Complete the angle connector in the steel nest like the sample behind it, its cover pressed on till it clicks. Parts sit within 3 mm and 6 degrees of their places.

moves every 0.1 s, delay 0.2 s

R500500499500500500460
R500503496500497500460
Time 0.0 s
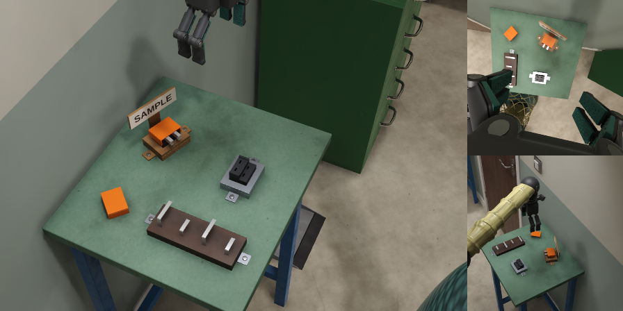C551 R492679460500600499557500582112e612628461

R501507492500493500460
R502515484500486500460
R504524475501478501460
R505531467501472501464e503512513
R506533464500469501500e500515515
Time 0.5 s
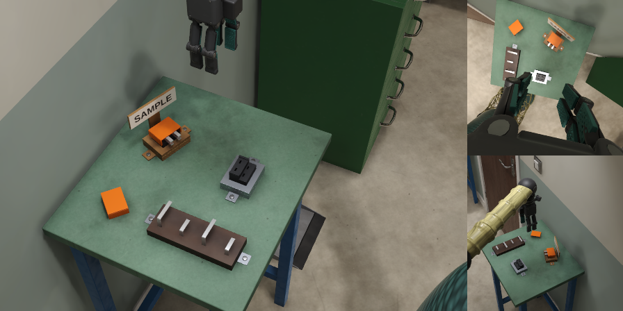C551 R493686453500600500539500592036e613630463

R505535463499468501500e497515514
R505535462499467501500e495514513
R506535462500468500500e492515513
R506535463500468501500
R505536463499467501500
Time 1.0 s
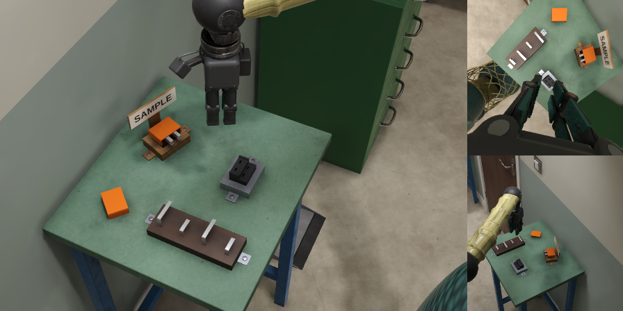C551 R496705433498600500480499598024e611637470

R505535463499467501500
R505535463499468500500e482516510
R505536463498469500500e479518510
R505538467498471500500e478518509
R505539472499475501500e478517507
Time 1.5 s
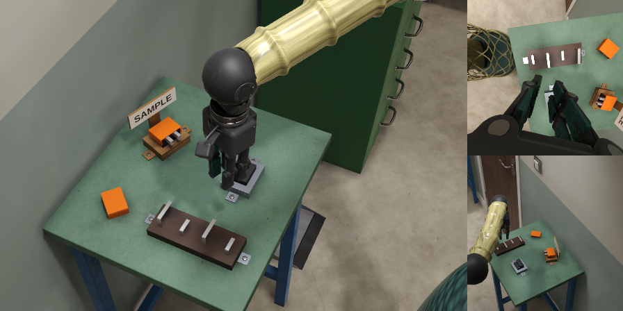C551 R498724414497600498428500569024e602645474

R503540479499482501500e480516507
R502541486499489500500e481516506
R501535493499494500500
R500525497
R500512499
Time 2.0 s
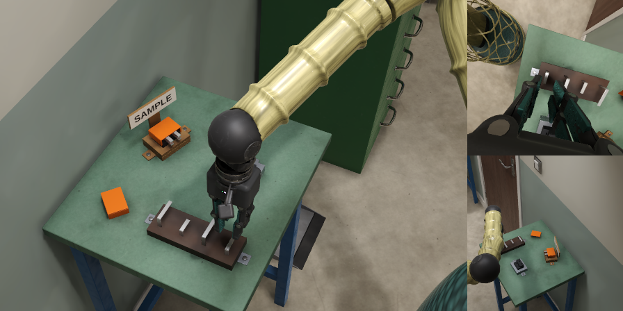C551 R500746404498600496410500544024e592653477

hold
R500500500
hold
R500500500
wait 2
R500502500
R500504500
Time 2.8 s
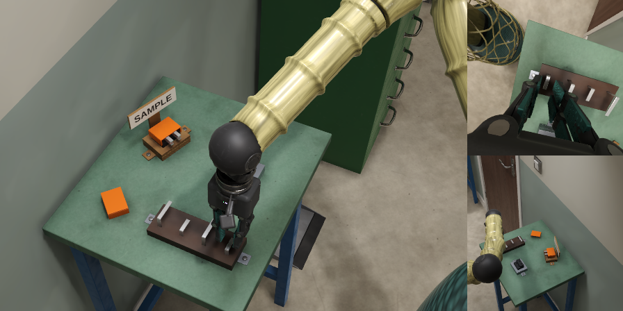C551 R500748404498600495410500545024e591654478

R500509500
R499514500499500500500
R500514501
R500510501
R500505500e497505502
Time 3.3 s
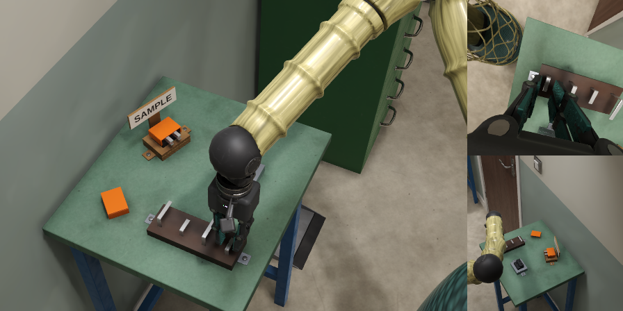C551 R500754404498600495410500545024e589656478

R500502499500500500476
hold
hold
hold
hold
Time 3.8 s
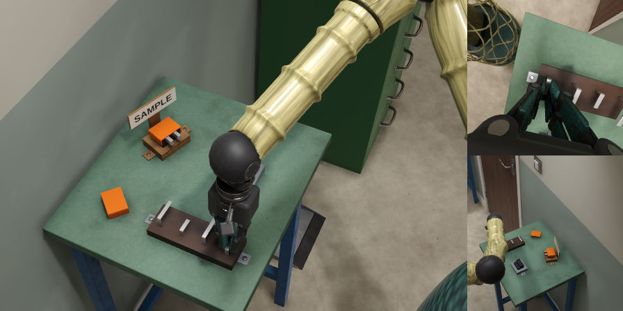C551 R500755404498600494410500545007e588657479

R500495500
R500488500
R500478500501501500500
R501469502501503500500e512489497
R503467509500511499500e520489499
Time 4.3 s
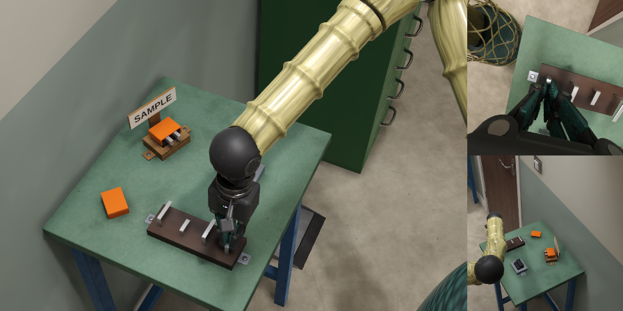C551 R500750404497600495411500545007e590654478

R506472520500521499500e526488499
R509481528501529499500e529488499
R510490531501534499500e529490500
R510497533501535499500e527491499
R511499534502536499500e525492499
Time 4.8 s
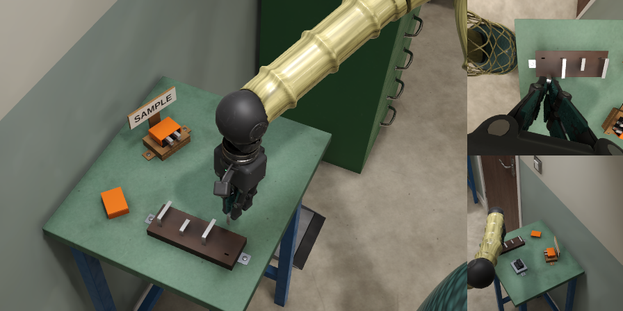C551 R504738417497600497442501581007e604649478

R511499533502536498500
R511499533501536498500
R511499533501536499500e522494498
R511498533501536499500e522496498
R511501532500534499500e518496497
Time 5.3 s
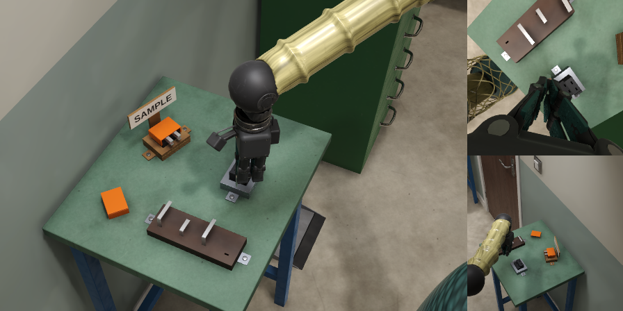C551 R509737433498600500499500600007e617645477

R509506528500531498500e513497499
R506511520501522499500
R503515509501510499500
R501511502500503500500
R500505499
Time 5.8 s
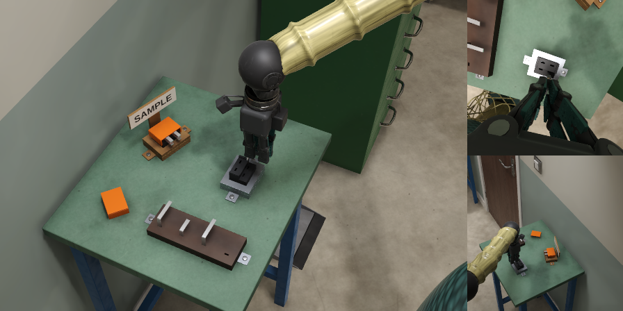C551 R514742446500600500544500590007e623645477

hold
hold
hold
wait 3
R500502500501500501500
R500504500
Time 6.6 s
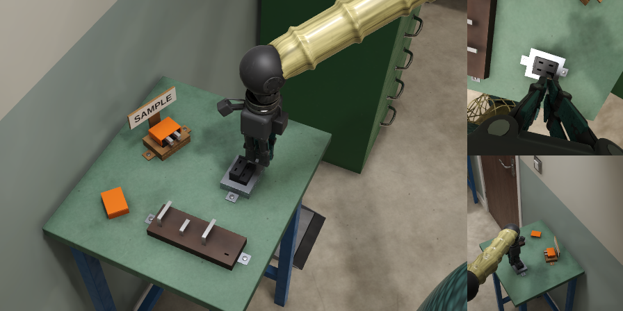C551 R514743446500600500544500590007e623645477

R500504500501500502500
R500504500
R500505499
R500506499
R500506500
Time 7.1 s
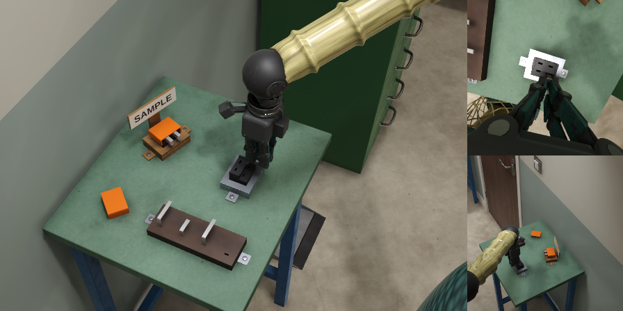C551 R514746446497600501545500590007e623645478

R500505500
R500505499
R500505499e500505503
R500505499e500505503
R500506500
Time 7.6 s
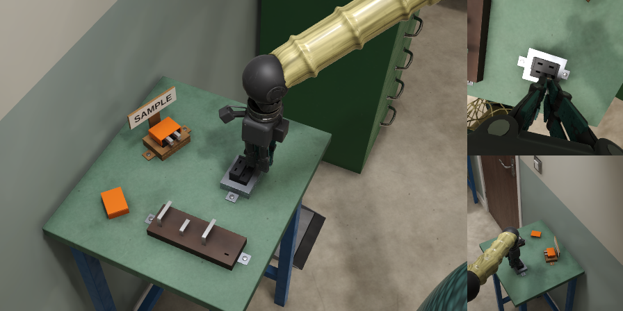C551 R514749446498600501544500590007e622646478

R500505500
R500505499
R500505499
R500505500
R500505500
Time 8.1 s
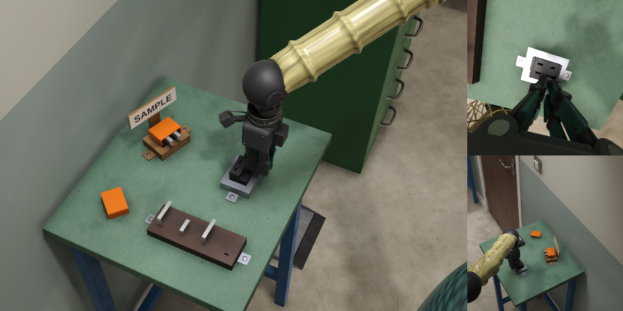C551 R514752446498600501545500590007e621647479

R500505500
R500505500
hold
R500501499
hold
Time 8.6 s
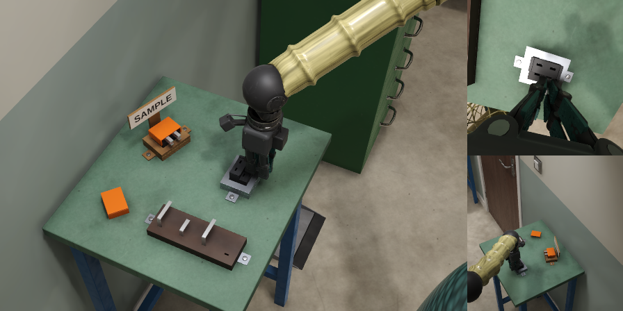C551 R514754446497600501544500590007e620648479

hold
R500500500500500500510
R500500500500500500506
hold
R499495499
R499488499500499500511
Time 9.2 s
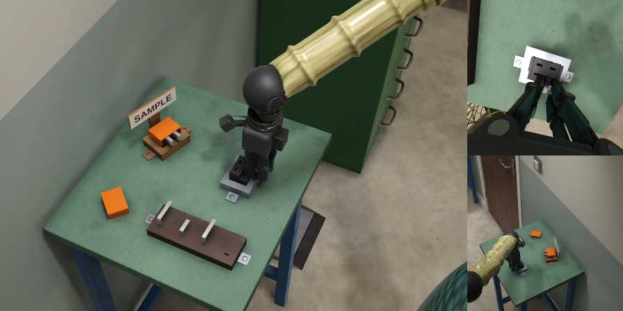C551 R514754446497600501544500590014e620648479

R494482495500493501500e501498499
R486479487500482501500e492499499
R478484481500473500500e480501499
R472493476501467500500e470505500
R470499475501464500500e465507501
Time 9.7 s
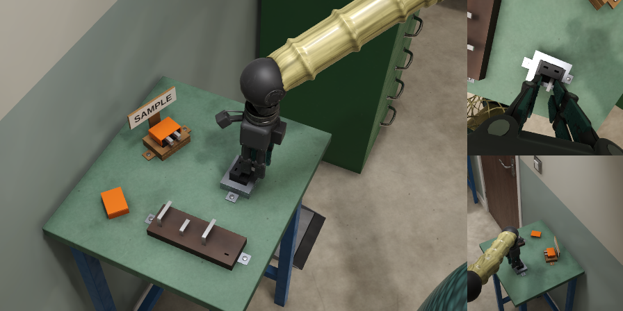C551 R508746441497600500522501598025e617647478

R470501474500463500500e465509501
R470500474499464501500e465510500
R470500474499464501500e466511500
R470500475499463501500e465512499
R471501474499463501500e464513497
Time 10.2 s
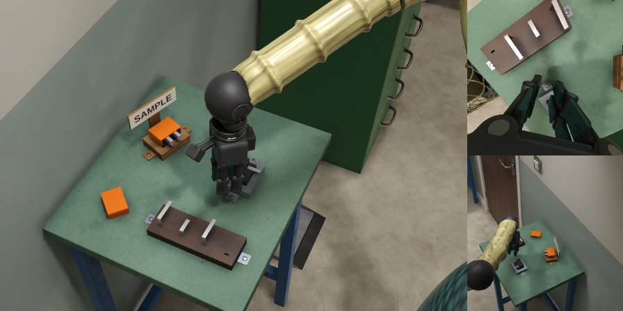C551 R492745428497600498456500590025e598651478

R472502475499465501500e465514496
R473505476500466501500e465515496
R480510482500475501500
R489514491499487501500
R497511498
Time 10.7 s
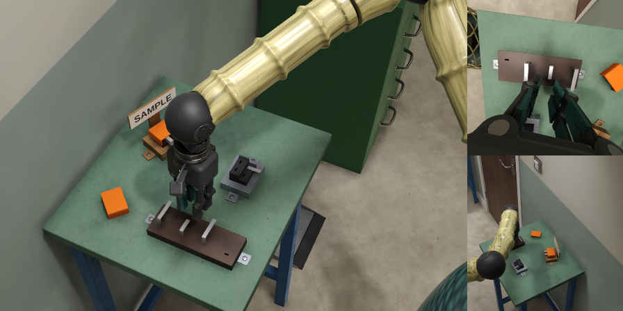C551 R478748415498600496412501547025e579658476

R500505500
R500501499500500500500
hold
hold
R501501501
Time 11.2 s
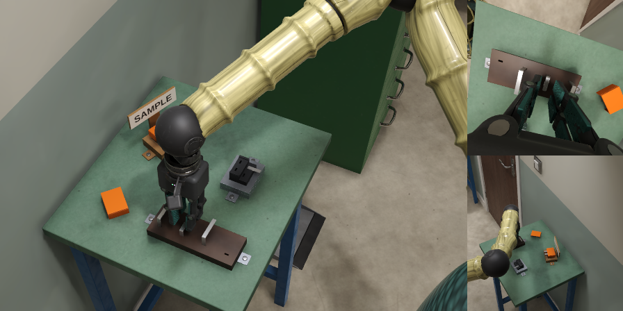C551 R477751415498600495410501544025e578660476

R501504500
R500508500
R499510500
R500510500501501500500
hold
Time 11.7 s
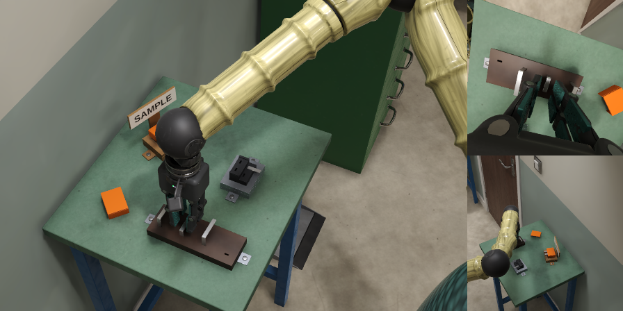C551 R477754415498600495410501544025e577661477

R500501499500500500476
hold
hold
hold
R500499499
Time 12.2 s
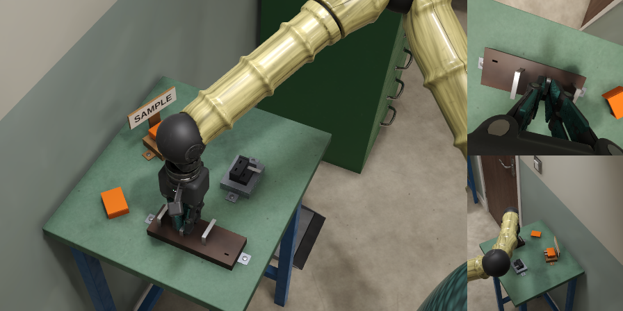C551 R477756415498600495411500545008e576661476

R500492499e502500501
R500484500e505497500
R502473501500502500500e509491498
R505466503500506500500e514486497
R512468509500516500500e522482498
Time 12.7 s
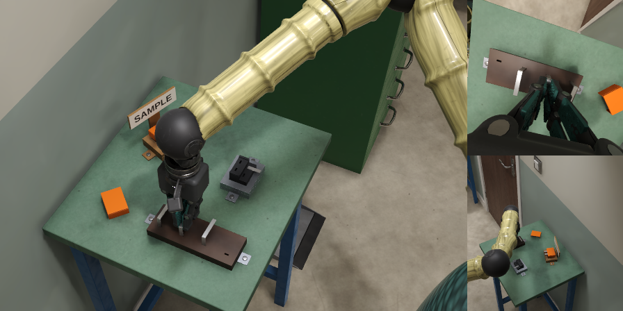C551 R478747415498600496412500547007e579659476

R519475515501525500500e529481499
R524486519501532499500e532483500
R527495521500535499500e532485500
R527498521500536499500e532486500
R528498521501537498500e531487499
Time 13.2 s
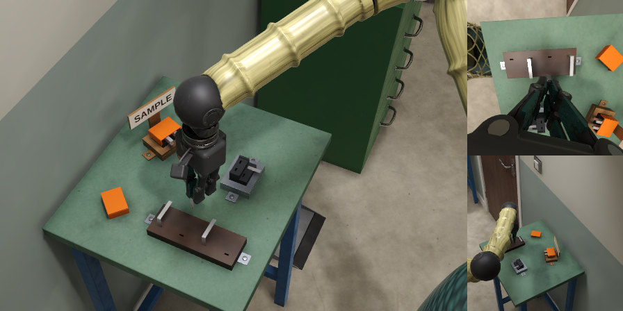C551 R489738424496600497447500585007e594650476

R528499521501537498500e530488498
R527499521500536498500e530489498
R527498522500536498500e530489497
R527499521500536499500e530490496
R524506518501532499500e524493497
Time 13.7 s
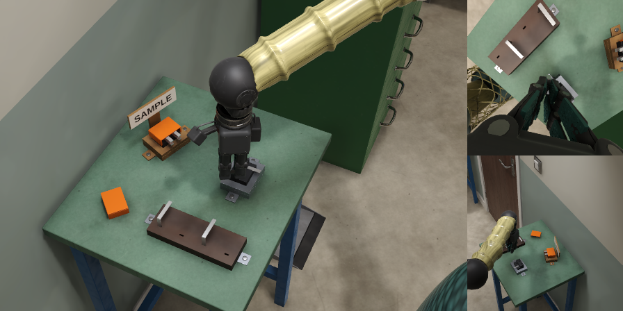C551 R503738435498600499507501600007e612644475

R520512515500526499500e516497499
R511516509500516499500e506500501
R504515503e498502501
R500509500e496502500
hold
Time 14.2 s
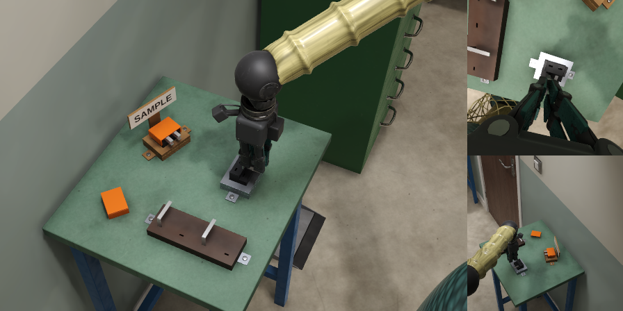C551 R511744441499600500544500590007e619642475

R500500499500500500500
hold
hold
hold
hold
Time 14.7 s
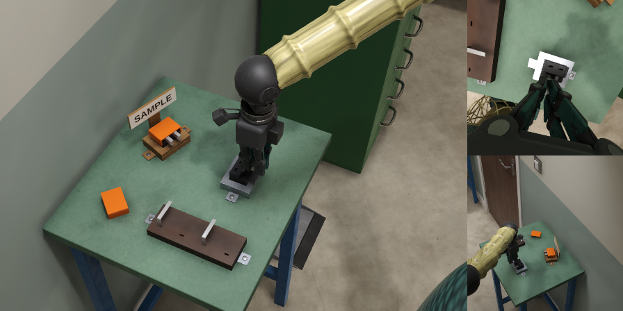C551 R511744441499600500544500590007e619643475

R500501500
R500504500
R500505500
R499505499
R499505499
R500505499
R500505500
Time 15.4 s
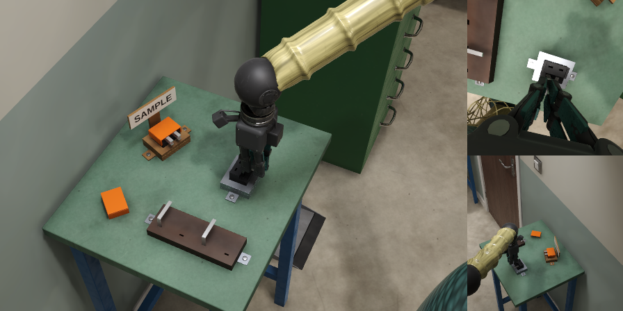C551 R511747441499600500544500590007e617643475

R500505500
R500505500
R500505500
R500505499
R500505499
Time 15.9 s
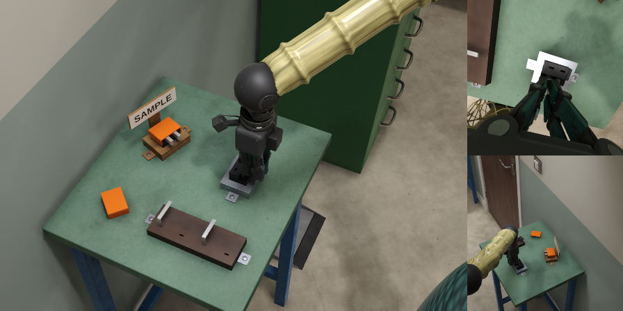C551 R511750441499600500544500590007e616643476

R500505500e498504503
R500505500
R500505500
R500505499
hold
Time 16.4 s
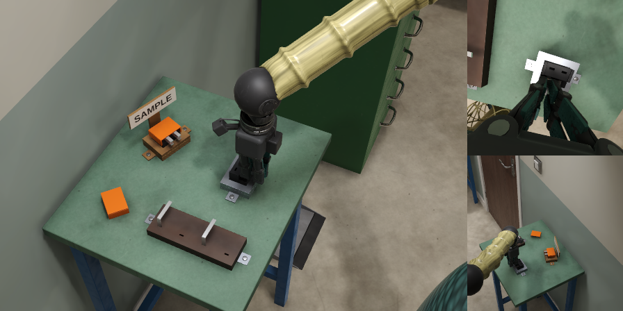C551 R511752441499600500544500590007e615645477

hold
hold
R500499500500500500510
R500500500500500500506
hold
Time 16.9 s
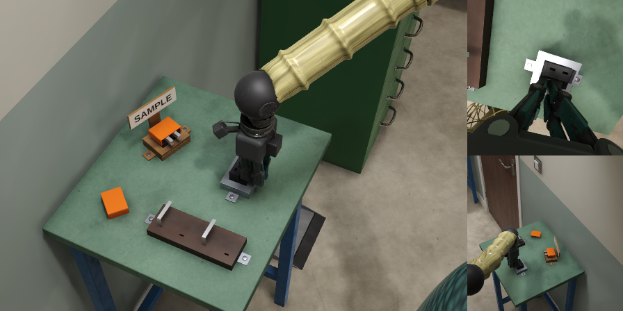C551 R511753441499600500544500590008e615645477

hold
R499495499
R499488499
R497483495500494500510
R492481487500483500500e497500499
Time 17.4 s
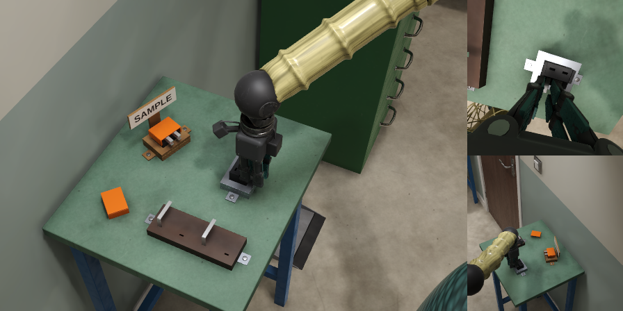C551 R511752441499600500544500590014e616644476

R486485481501473500500e488503501
R483492477501467501500e481506502
R482498475500465501500e477508503
R482500474499464501500e476509503
R481499474499464501500e476510502
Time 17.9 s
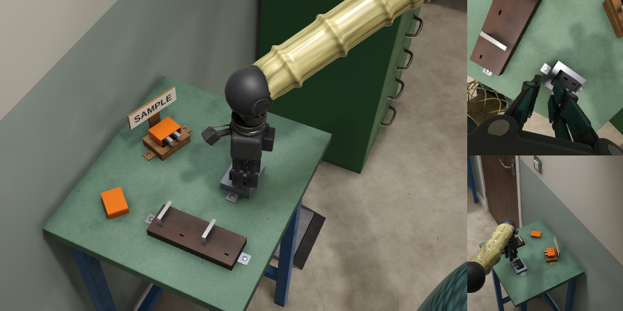C551 R504745431498600500497500600024e609646476

R481499474499464501500e475511502
R482499474499464501500e475511502
R482499474499464501500e474511501
R482500475499465501500e474512500
R483501476499466501500e475512500
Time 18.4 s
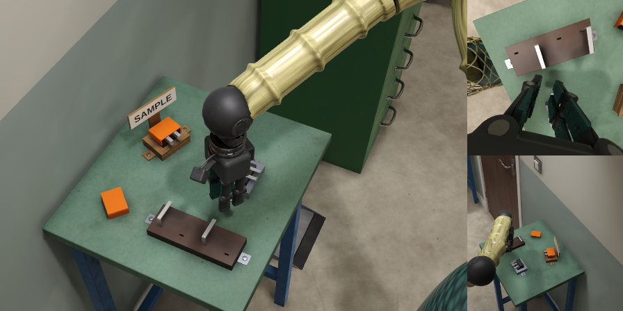C551 R494744417498600497435501576024e594651477

R487505481499474501500e479512500
R493511489499485501500
R498511496499494500500
R500506499
hold
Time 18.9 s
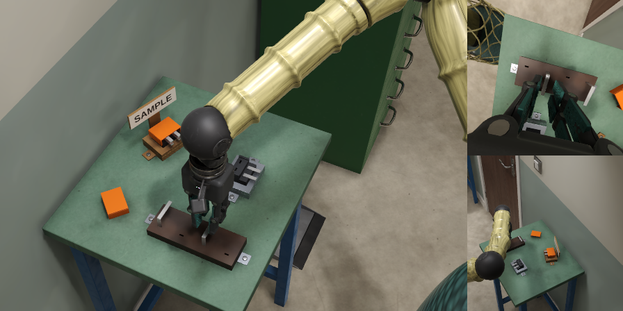C551 R488748410498600495410501544024e585656477

hold
hold
R500504500
R500508500
R500510500
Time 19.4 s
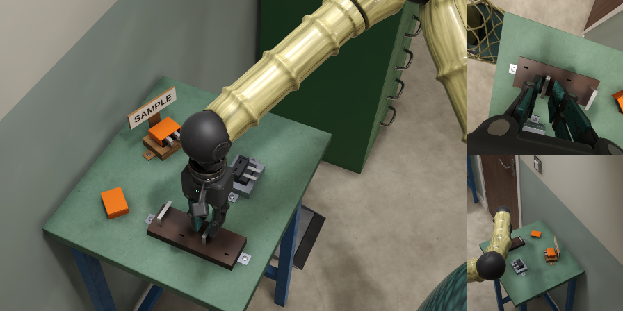C551 R488750409498600495410501545024e584656477

R500509500
R500506500
R500502500500500500476
hold
hold
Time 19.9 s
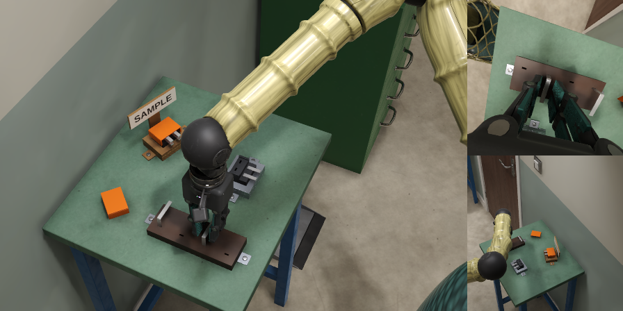C551 R488753410499600495411501545022e583657477

hold
R500498500
R500492500
R500484500e505496500
R501474501500502500500e509492499
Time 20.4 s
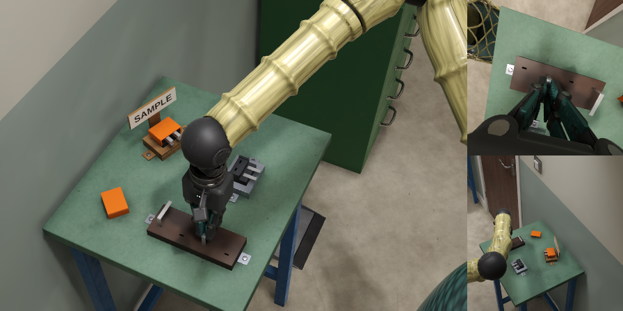C551 R488752410498600495411501545008e584657477

R502467504500505500500e514488498
R507468512501515500500e522485498
R512475521501525500500e528485499
R515485527501532499500e530487500
R516494530501535499500e529489500
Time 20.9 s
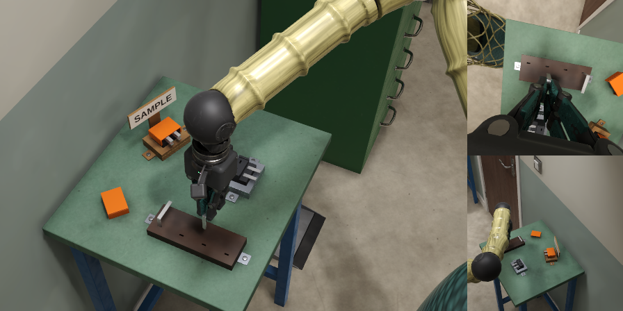C551 R492736416497600496426500567008e594651477

R516498531501536499500e528490499
R517499531501536499500e527490499
R517499531501536499500e526491498
R517499531501536498500e525492498
R517498530500536498500e524493497
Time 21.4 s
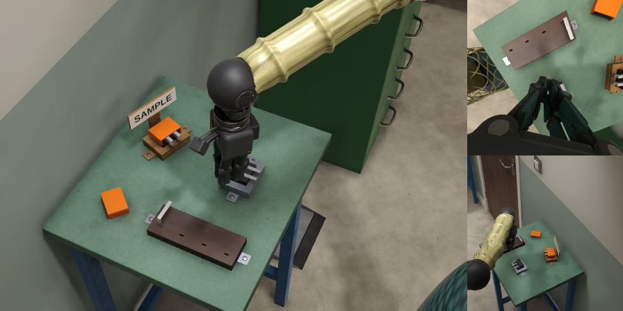C551 R501735433497600499485500599008e609646477

R516499530500536499500e523493497
R515504528501533499500e519495498
R512509523501528499500e513497499
R507513514500517499500
R503514505
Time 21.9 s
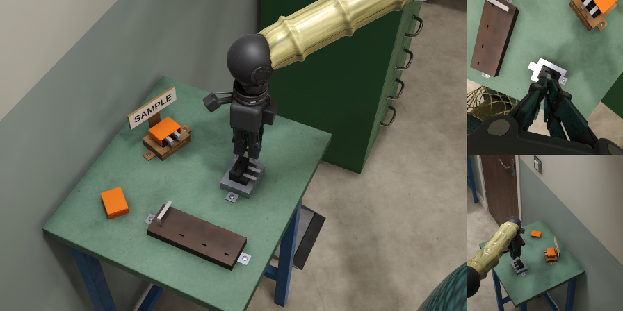C551 R509737447499600500540500592008e621643476

R500510500
hold
hold
hold
hold
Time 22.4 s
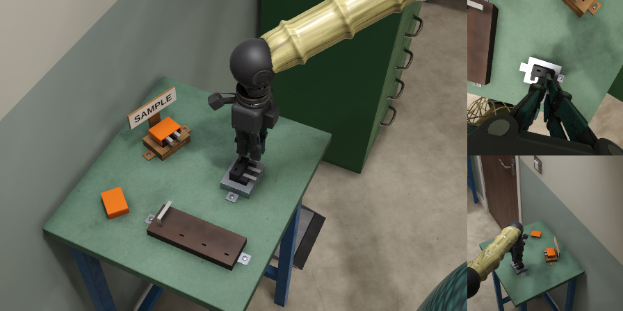C551 R510741448499600500544500590008e620644476

hold
R500502500
R500504500
R500505499
R500505499
R500505499
R500505500
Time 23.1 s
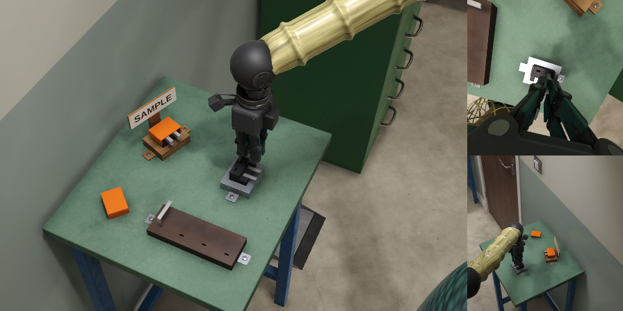C551 R509743448499600500544500590008e620644477

R500504500
R500504500
R500505499
R500505499
R500505500
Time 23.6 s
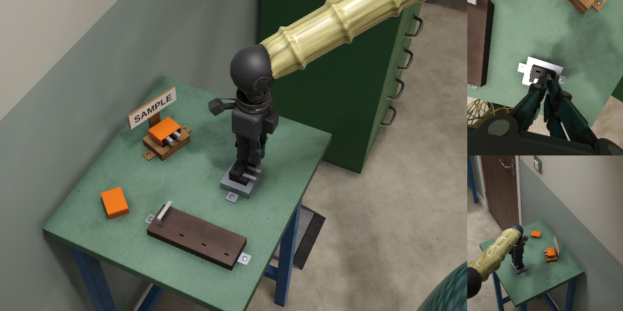C551 R510746448499600500544500590008e619645477

R500505500
R500505500e500504503
R500504500
R500505500
R500505499
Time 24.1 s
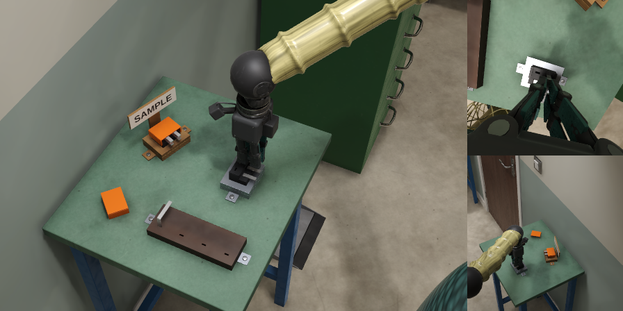C551 R510748448499600500544500590008e618646478

R500505499
R500504500
hold
hold
hold
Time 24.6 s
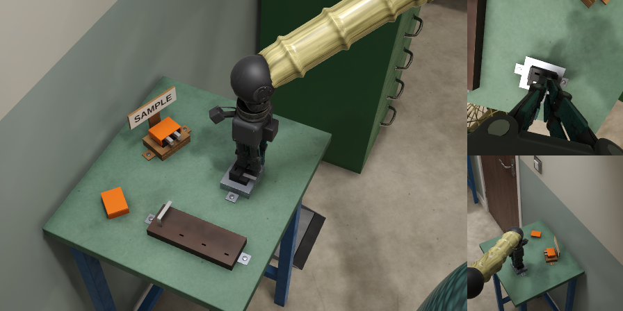C551 R510751448499600500544500590008e617647478

hold
R499500499500500500510
R499500499500500500506
hold
R500499500
R500498500
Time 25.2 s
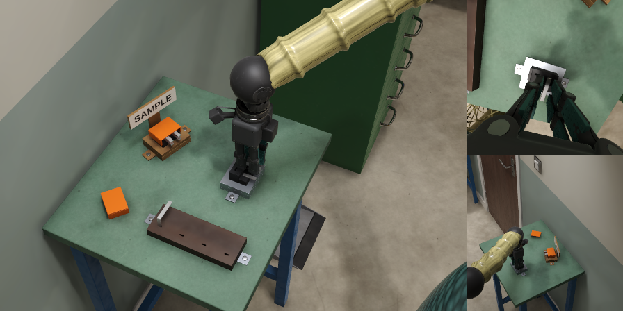C551 R509751448499600500544500590014e617646478

R500493500
R498487498500498500510
R488486491500487501500e492500500
R476490484500476501500e478504501
R468496480501469500500e468506500
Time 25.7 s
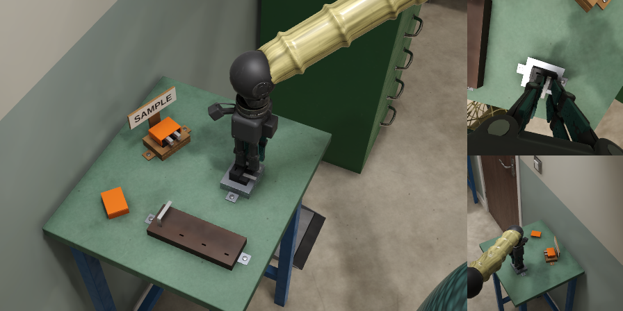C551 R506746446498600500532501595024e616646478

R466498478501465501500e465508500
R466499477500464501500e465510500
R466499478499464501500e465511499
R465500478499465501500e465513499
R465499478499465502500e465513498
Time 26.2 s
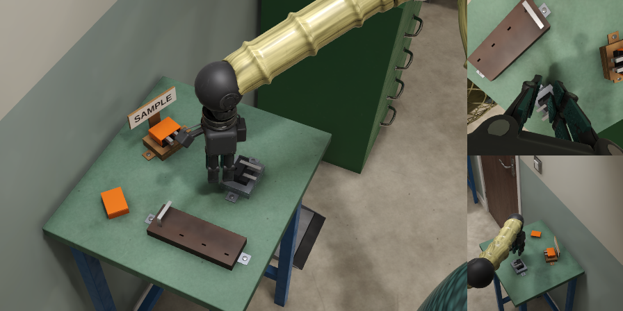C551 R490745436498600499475501597024e598650477

R466499478499465502500e465514497
R466499478500465501500e465515496
R467501479500466501500
R470503480499469501500
R481507487499480501500
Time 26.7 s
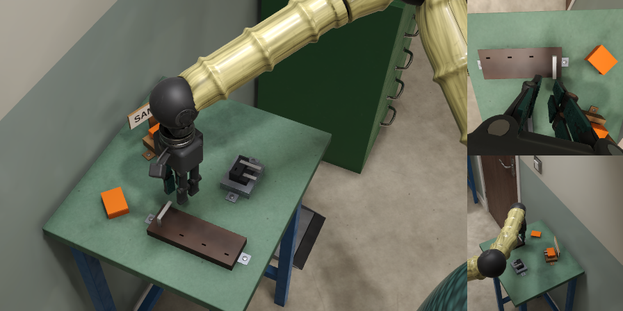C551 R471745424498600497421501561024e578657475

R492511494499491501500
R498508499500497501500
hold
hold
hold
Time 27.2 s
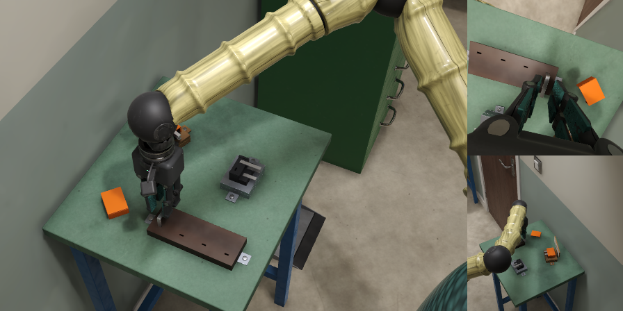C551 R466748421498600495410500544024e572661474

hold
R500505499499500500500
R500510499e499508505
R501512500499500500500
R501510500
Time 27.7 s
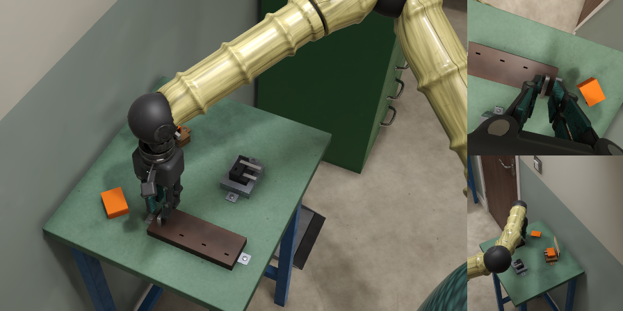C551 R466750420498600495410501544024e571662475

R500506499
R500502499500500500476
hold
hold
hold
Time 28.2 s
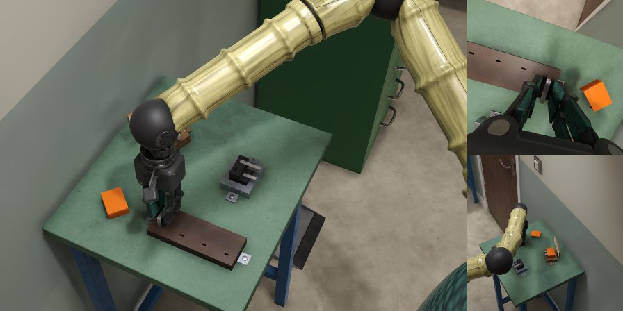C551 R466753420498600494410501544008e571664475

R499499500
R499492500
R500484500
R502473500500502501500e509491499
R505466502500506500500e514487499
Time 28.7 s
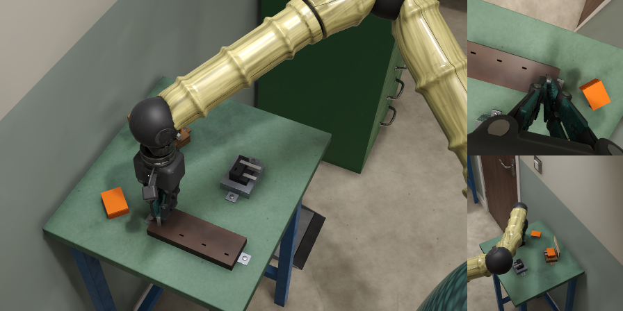C551 R466750421498600494410501544008e572662475

R514468508500515500500e522482499
R523475513501525499500e530479500
R530485516501532499500e534480501
R532493517501535499500e534482502
R532498518501536498500e534484501
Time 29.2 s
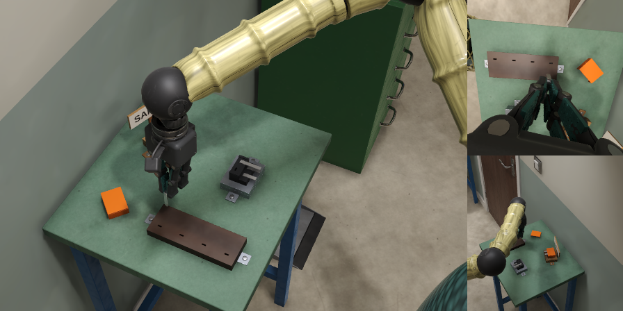C551 R475736426496600496431500572008e585653475

R533498519500536498500e534484499
R533498518500536498500e534485499
R533498518501536498500e533486498
R533499518501536498500e533487497
R533499518500536498500e533488497
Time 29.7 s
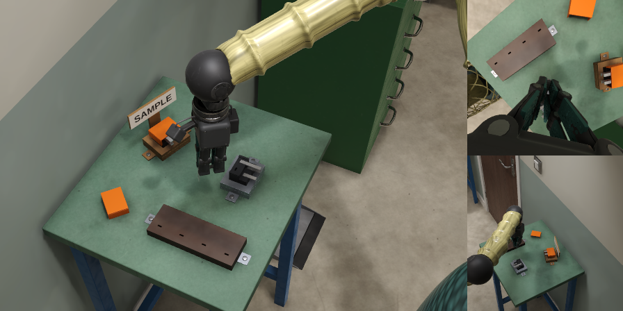C551 R495735437497600499498501600008e604645475

R530503516500533498500e529491497
R525509513500528498500e522495498
R514514508500517499500
R505514503
R501509500
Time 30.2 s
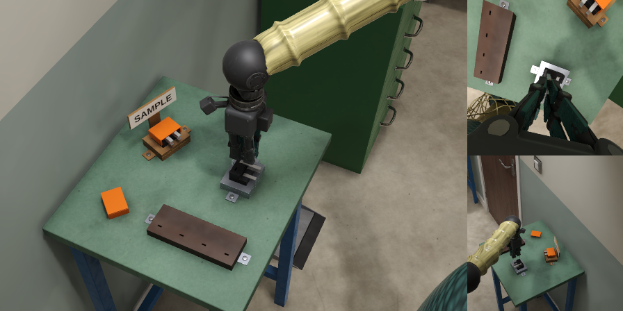C551 R507739443499600500544501590008e617642474

hold
R500500499500500500500
hold
hold
R500500500
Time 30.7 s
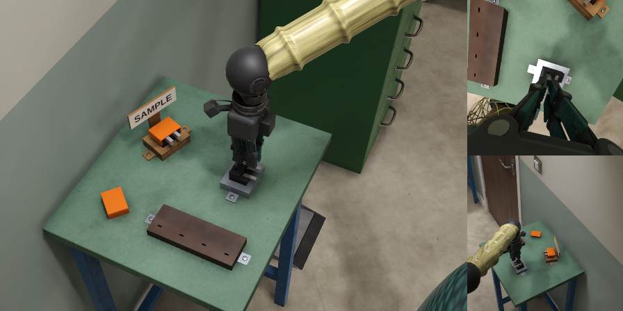C551 R507741443499600500544501590008e617642474

hold
R500501500
R500503499501500501500
R500505499
R500505500
R499505500
R499505500
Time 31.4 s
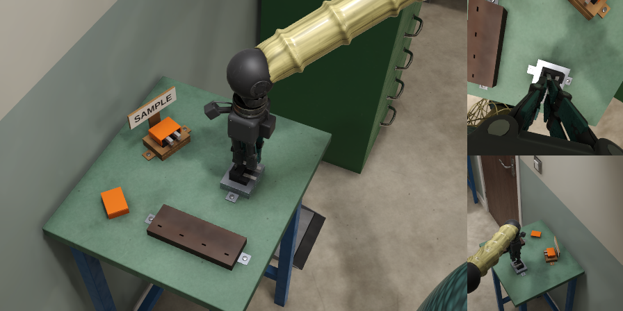C551 R507743443498600501544500590008e616642474

R500505499
R500504499
R500505500
R500505500
R500505500
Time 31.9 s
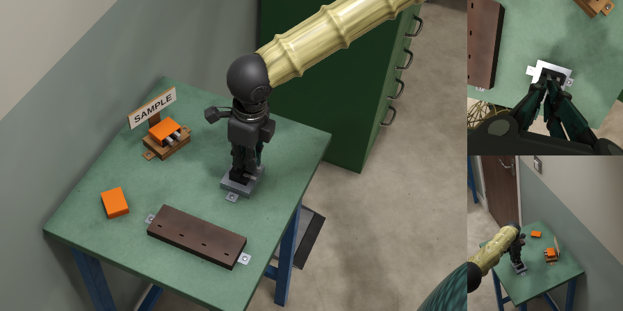C551 R507746443498600501544500590008e615642475

R500505499
R500505499e499503503
R500505500e499504504
R500505500
R500505499
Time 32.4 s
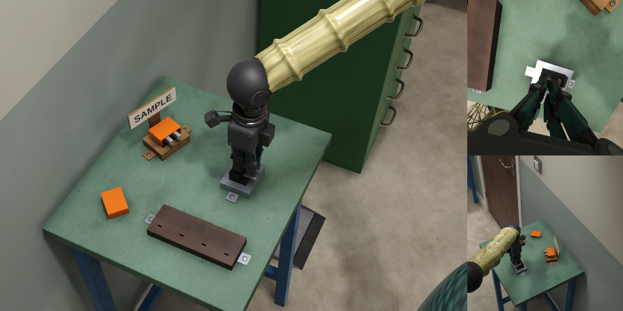C551 R507749443498600501544500590008e614644476

R500505499
R500504500
R500502500
hold
hold
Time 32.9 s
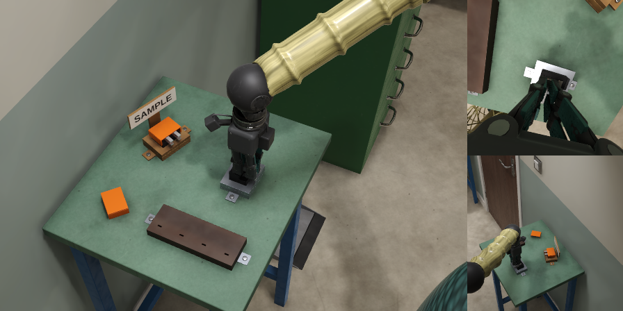C551 R507751443498600501544500590008e613644476

hold
R500500500500500500510
R500500500500500500506
hold
hold
R500499499
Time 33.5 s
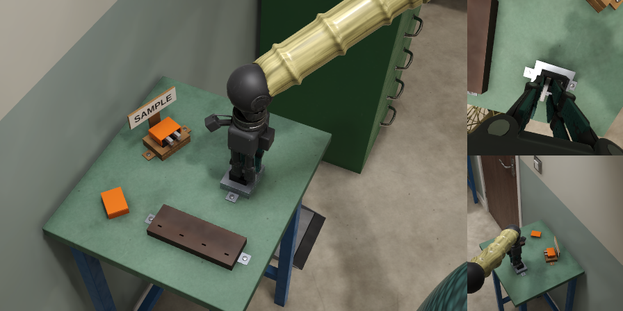C551 R507751443498600501544500590014e613644476

R500493499
R497487499500499500540
R484486497500495500540
R468489494500489500540e473501496
R456494492500485499540e460505496
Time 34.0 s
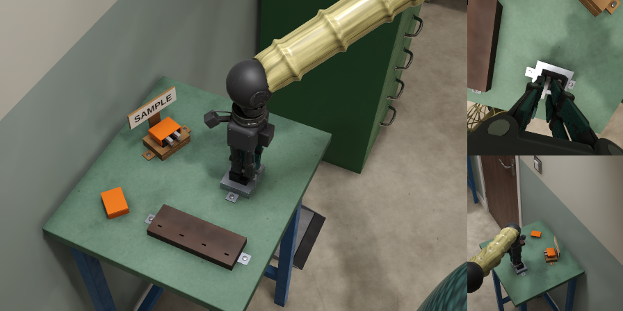C551 R505747443498600501541500591032e612643475

R451498491500483499524e454508495
R450499490500483500500e453509494
R450500490500483500500e454510493
R450500490500482500500e455512492
R449500491500482501500e455514490
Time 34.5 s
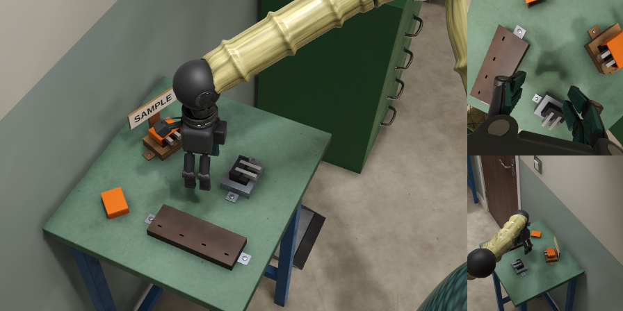C551 R477745438500600500509500600078e588647472

R449500491500483501500e456514488
R450500491501483501500e456515487
R450500490501482500500e457517486
R451502491501482500500e458519484
R458510492501485501500e463519486
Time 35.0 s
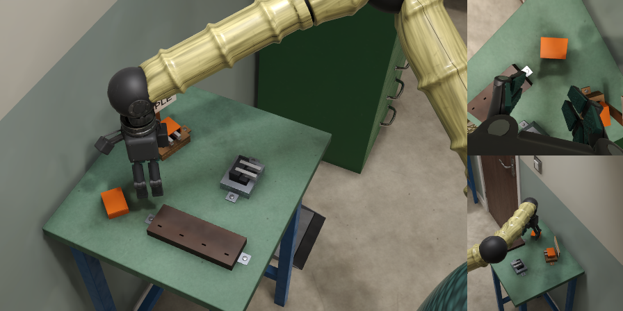C551 R452745433501600500479501598078e564655465

R468517494500489501500
R482518497500494501500
R494516500
R500508500
hold
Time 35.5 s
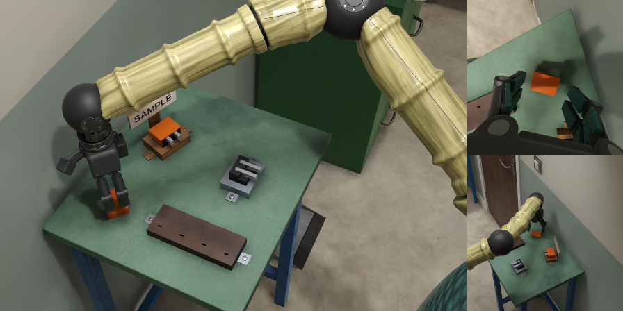C551 R438753431501600500463500593078e550663461

R500500500
hold
hold
R500503500
R500507499
R501513499500500501500
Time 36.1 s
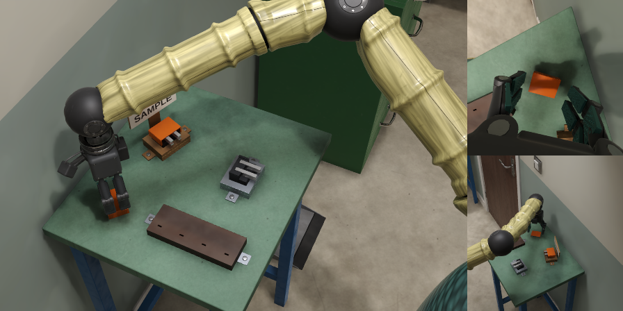C551 R438754431500600500463500593078e550663461

R501516500
R501513500e499507504
R500509499
R500504500
R501501500
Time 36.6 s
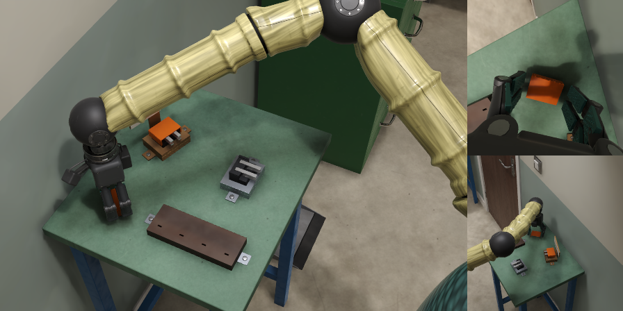C551 R438760431499600500463500593078e550666462

R501500500500500500460
R500500500500500500460
R500499500500500500460
R500499499500500500460
R500498499500500500490
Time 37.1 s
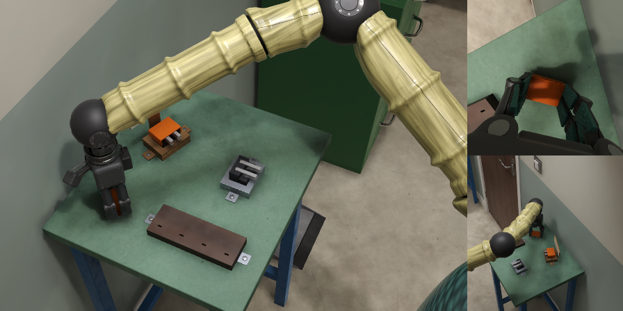C551 R439761431499600500463500593058e550666462

R500493500500500500490
R501484500500501500490
R504471501500502500500e509487499
R510462502500504500500e516483501
R524465506500508500500e527479506
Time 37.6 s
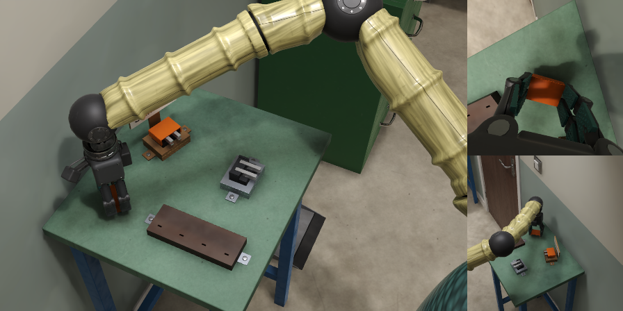C551 R439754431499600500464500593058e552663462

R537474509500513500500e537477511
R547485511500516500500e542479514
R551494512499518499500e545482515
R553498513499519499500e546484514
R553499514499520499500e547485513
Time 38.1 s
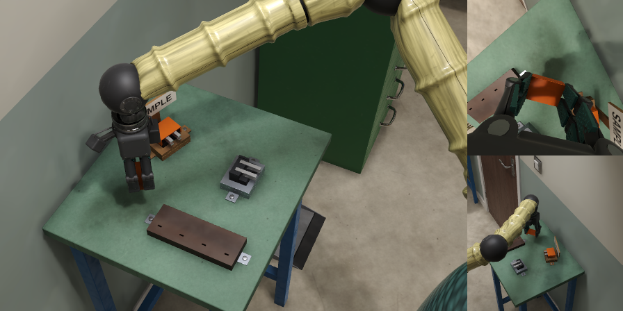C551 R462742437498600500491500600058e572652467

R553499513500519499500e547487512
R553499513500519499500e548489510
R553499513499520499500e550491509
R553500513499519499500e550493508
R549503512500517499500e545496507
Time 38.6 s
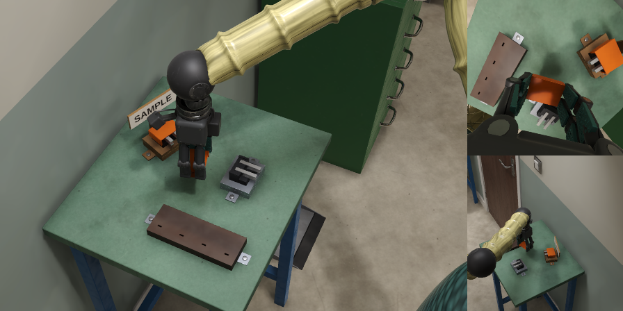C551 R487741443498600500524500597058e598645473

R542508510500515499500e537499506
R526513506500510499500e520502504
R510515502
R501510500500501499500
hold
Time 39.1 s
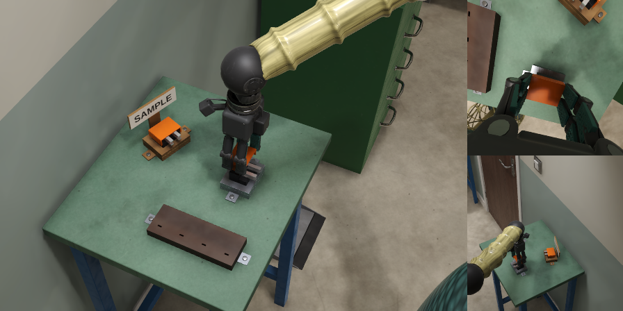C551 R505746447499600500544500590058e614645476

hold
R500500500
hold
hold
hold
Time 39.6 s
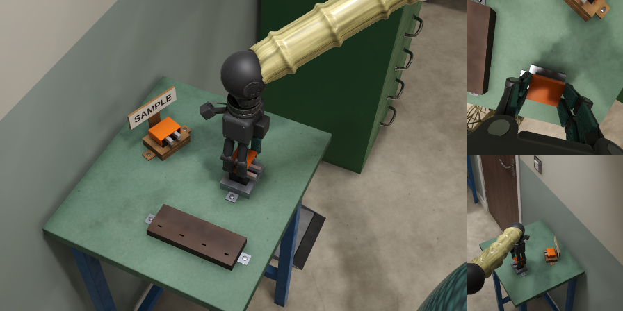C551 R505747447499600500545500590058e614645476

R500501499
R500504499
R500505500
R500505500500499499500
R500505500
R500505499500500500500
R500505499
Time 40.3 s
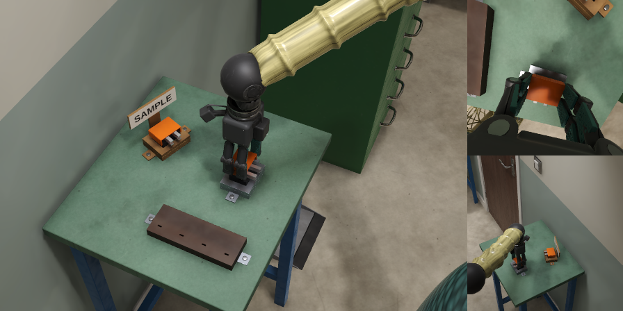C551 R505749447500600500544500590058e612645477

R500505500
R500506500
R500506500
R500505499
R500504499
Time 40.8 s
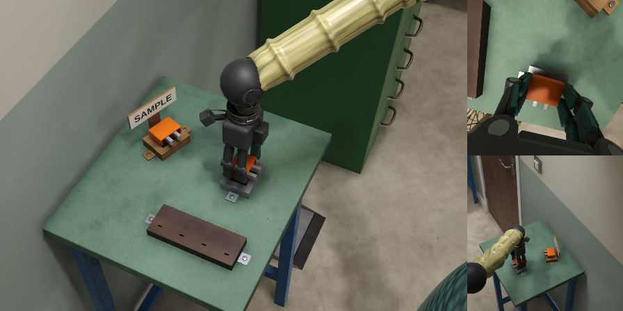C551 R505752447500600500544500590058e611646477

R500506500
R500508500e499506504
R500509500
R500510500
hold
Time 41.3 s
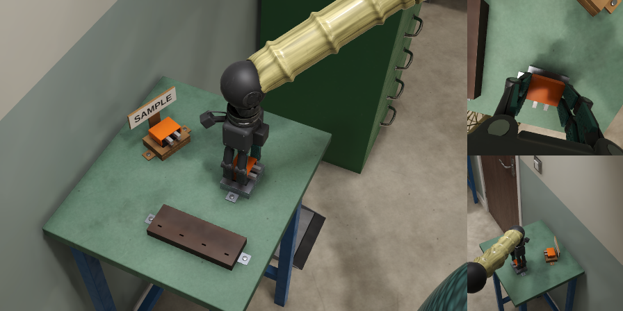C551 R505753447500600501544500590058e611646477

hold
R500506500
R500502500499500500518
R500501500
hold
hold
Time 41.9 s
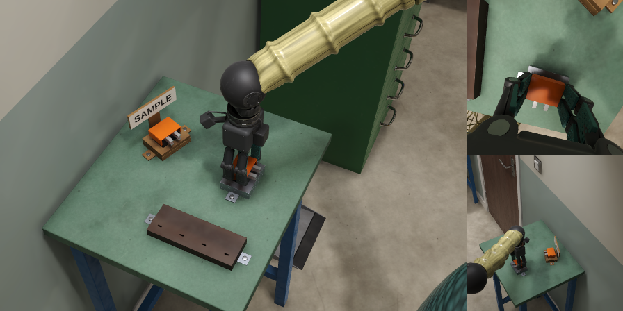C551 R505753447500600500544500590076e611647477

R500497499
R500493500
R500486500500500500536
R500474499e508493496
R500463499e511491495
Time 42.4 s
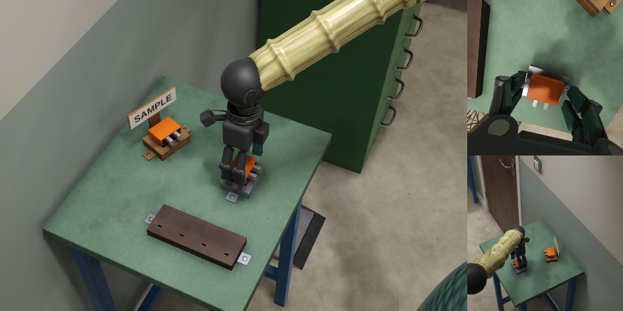C551 R505749447499600499544501590080e613646477

R499457499e512489493
R500459499e510490493
R499469500e507492494
R499481500e504495496
R500492500e501498498
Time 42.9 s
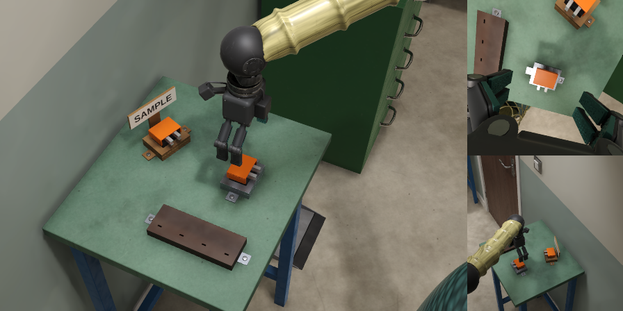C551 R505730447499600499544501590112e619641474

R500497499e500499499
Re499500500
hold
hold
hold
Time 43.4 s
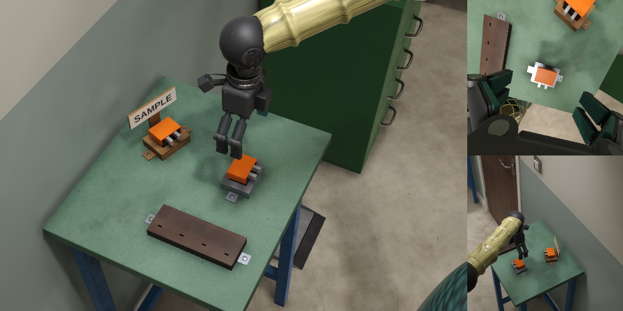C551 R505728447500600499544501590112e619640473

R500500500
hold
hold
hold
hold
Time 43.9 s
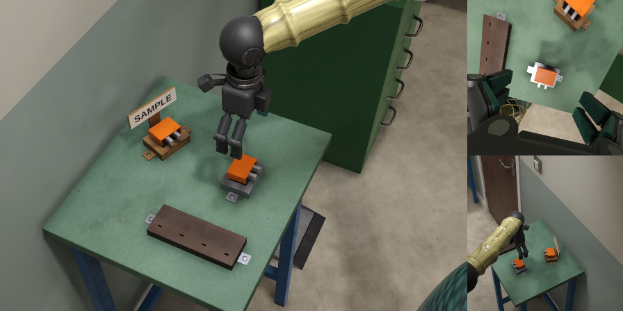C551 R505728447499600499544501590112e619640473

hold
hold
hold
hold
hold
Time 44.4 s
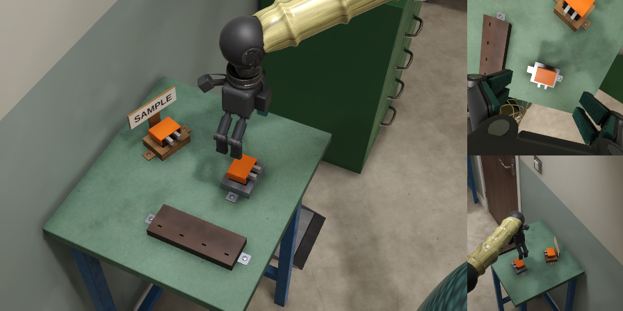C551 R505728447499600499544501590112e619640473

done
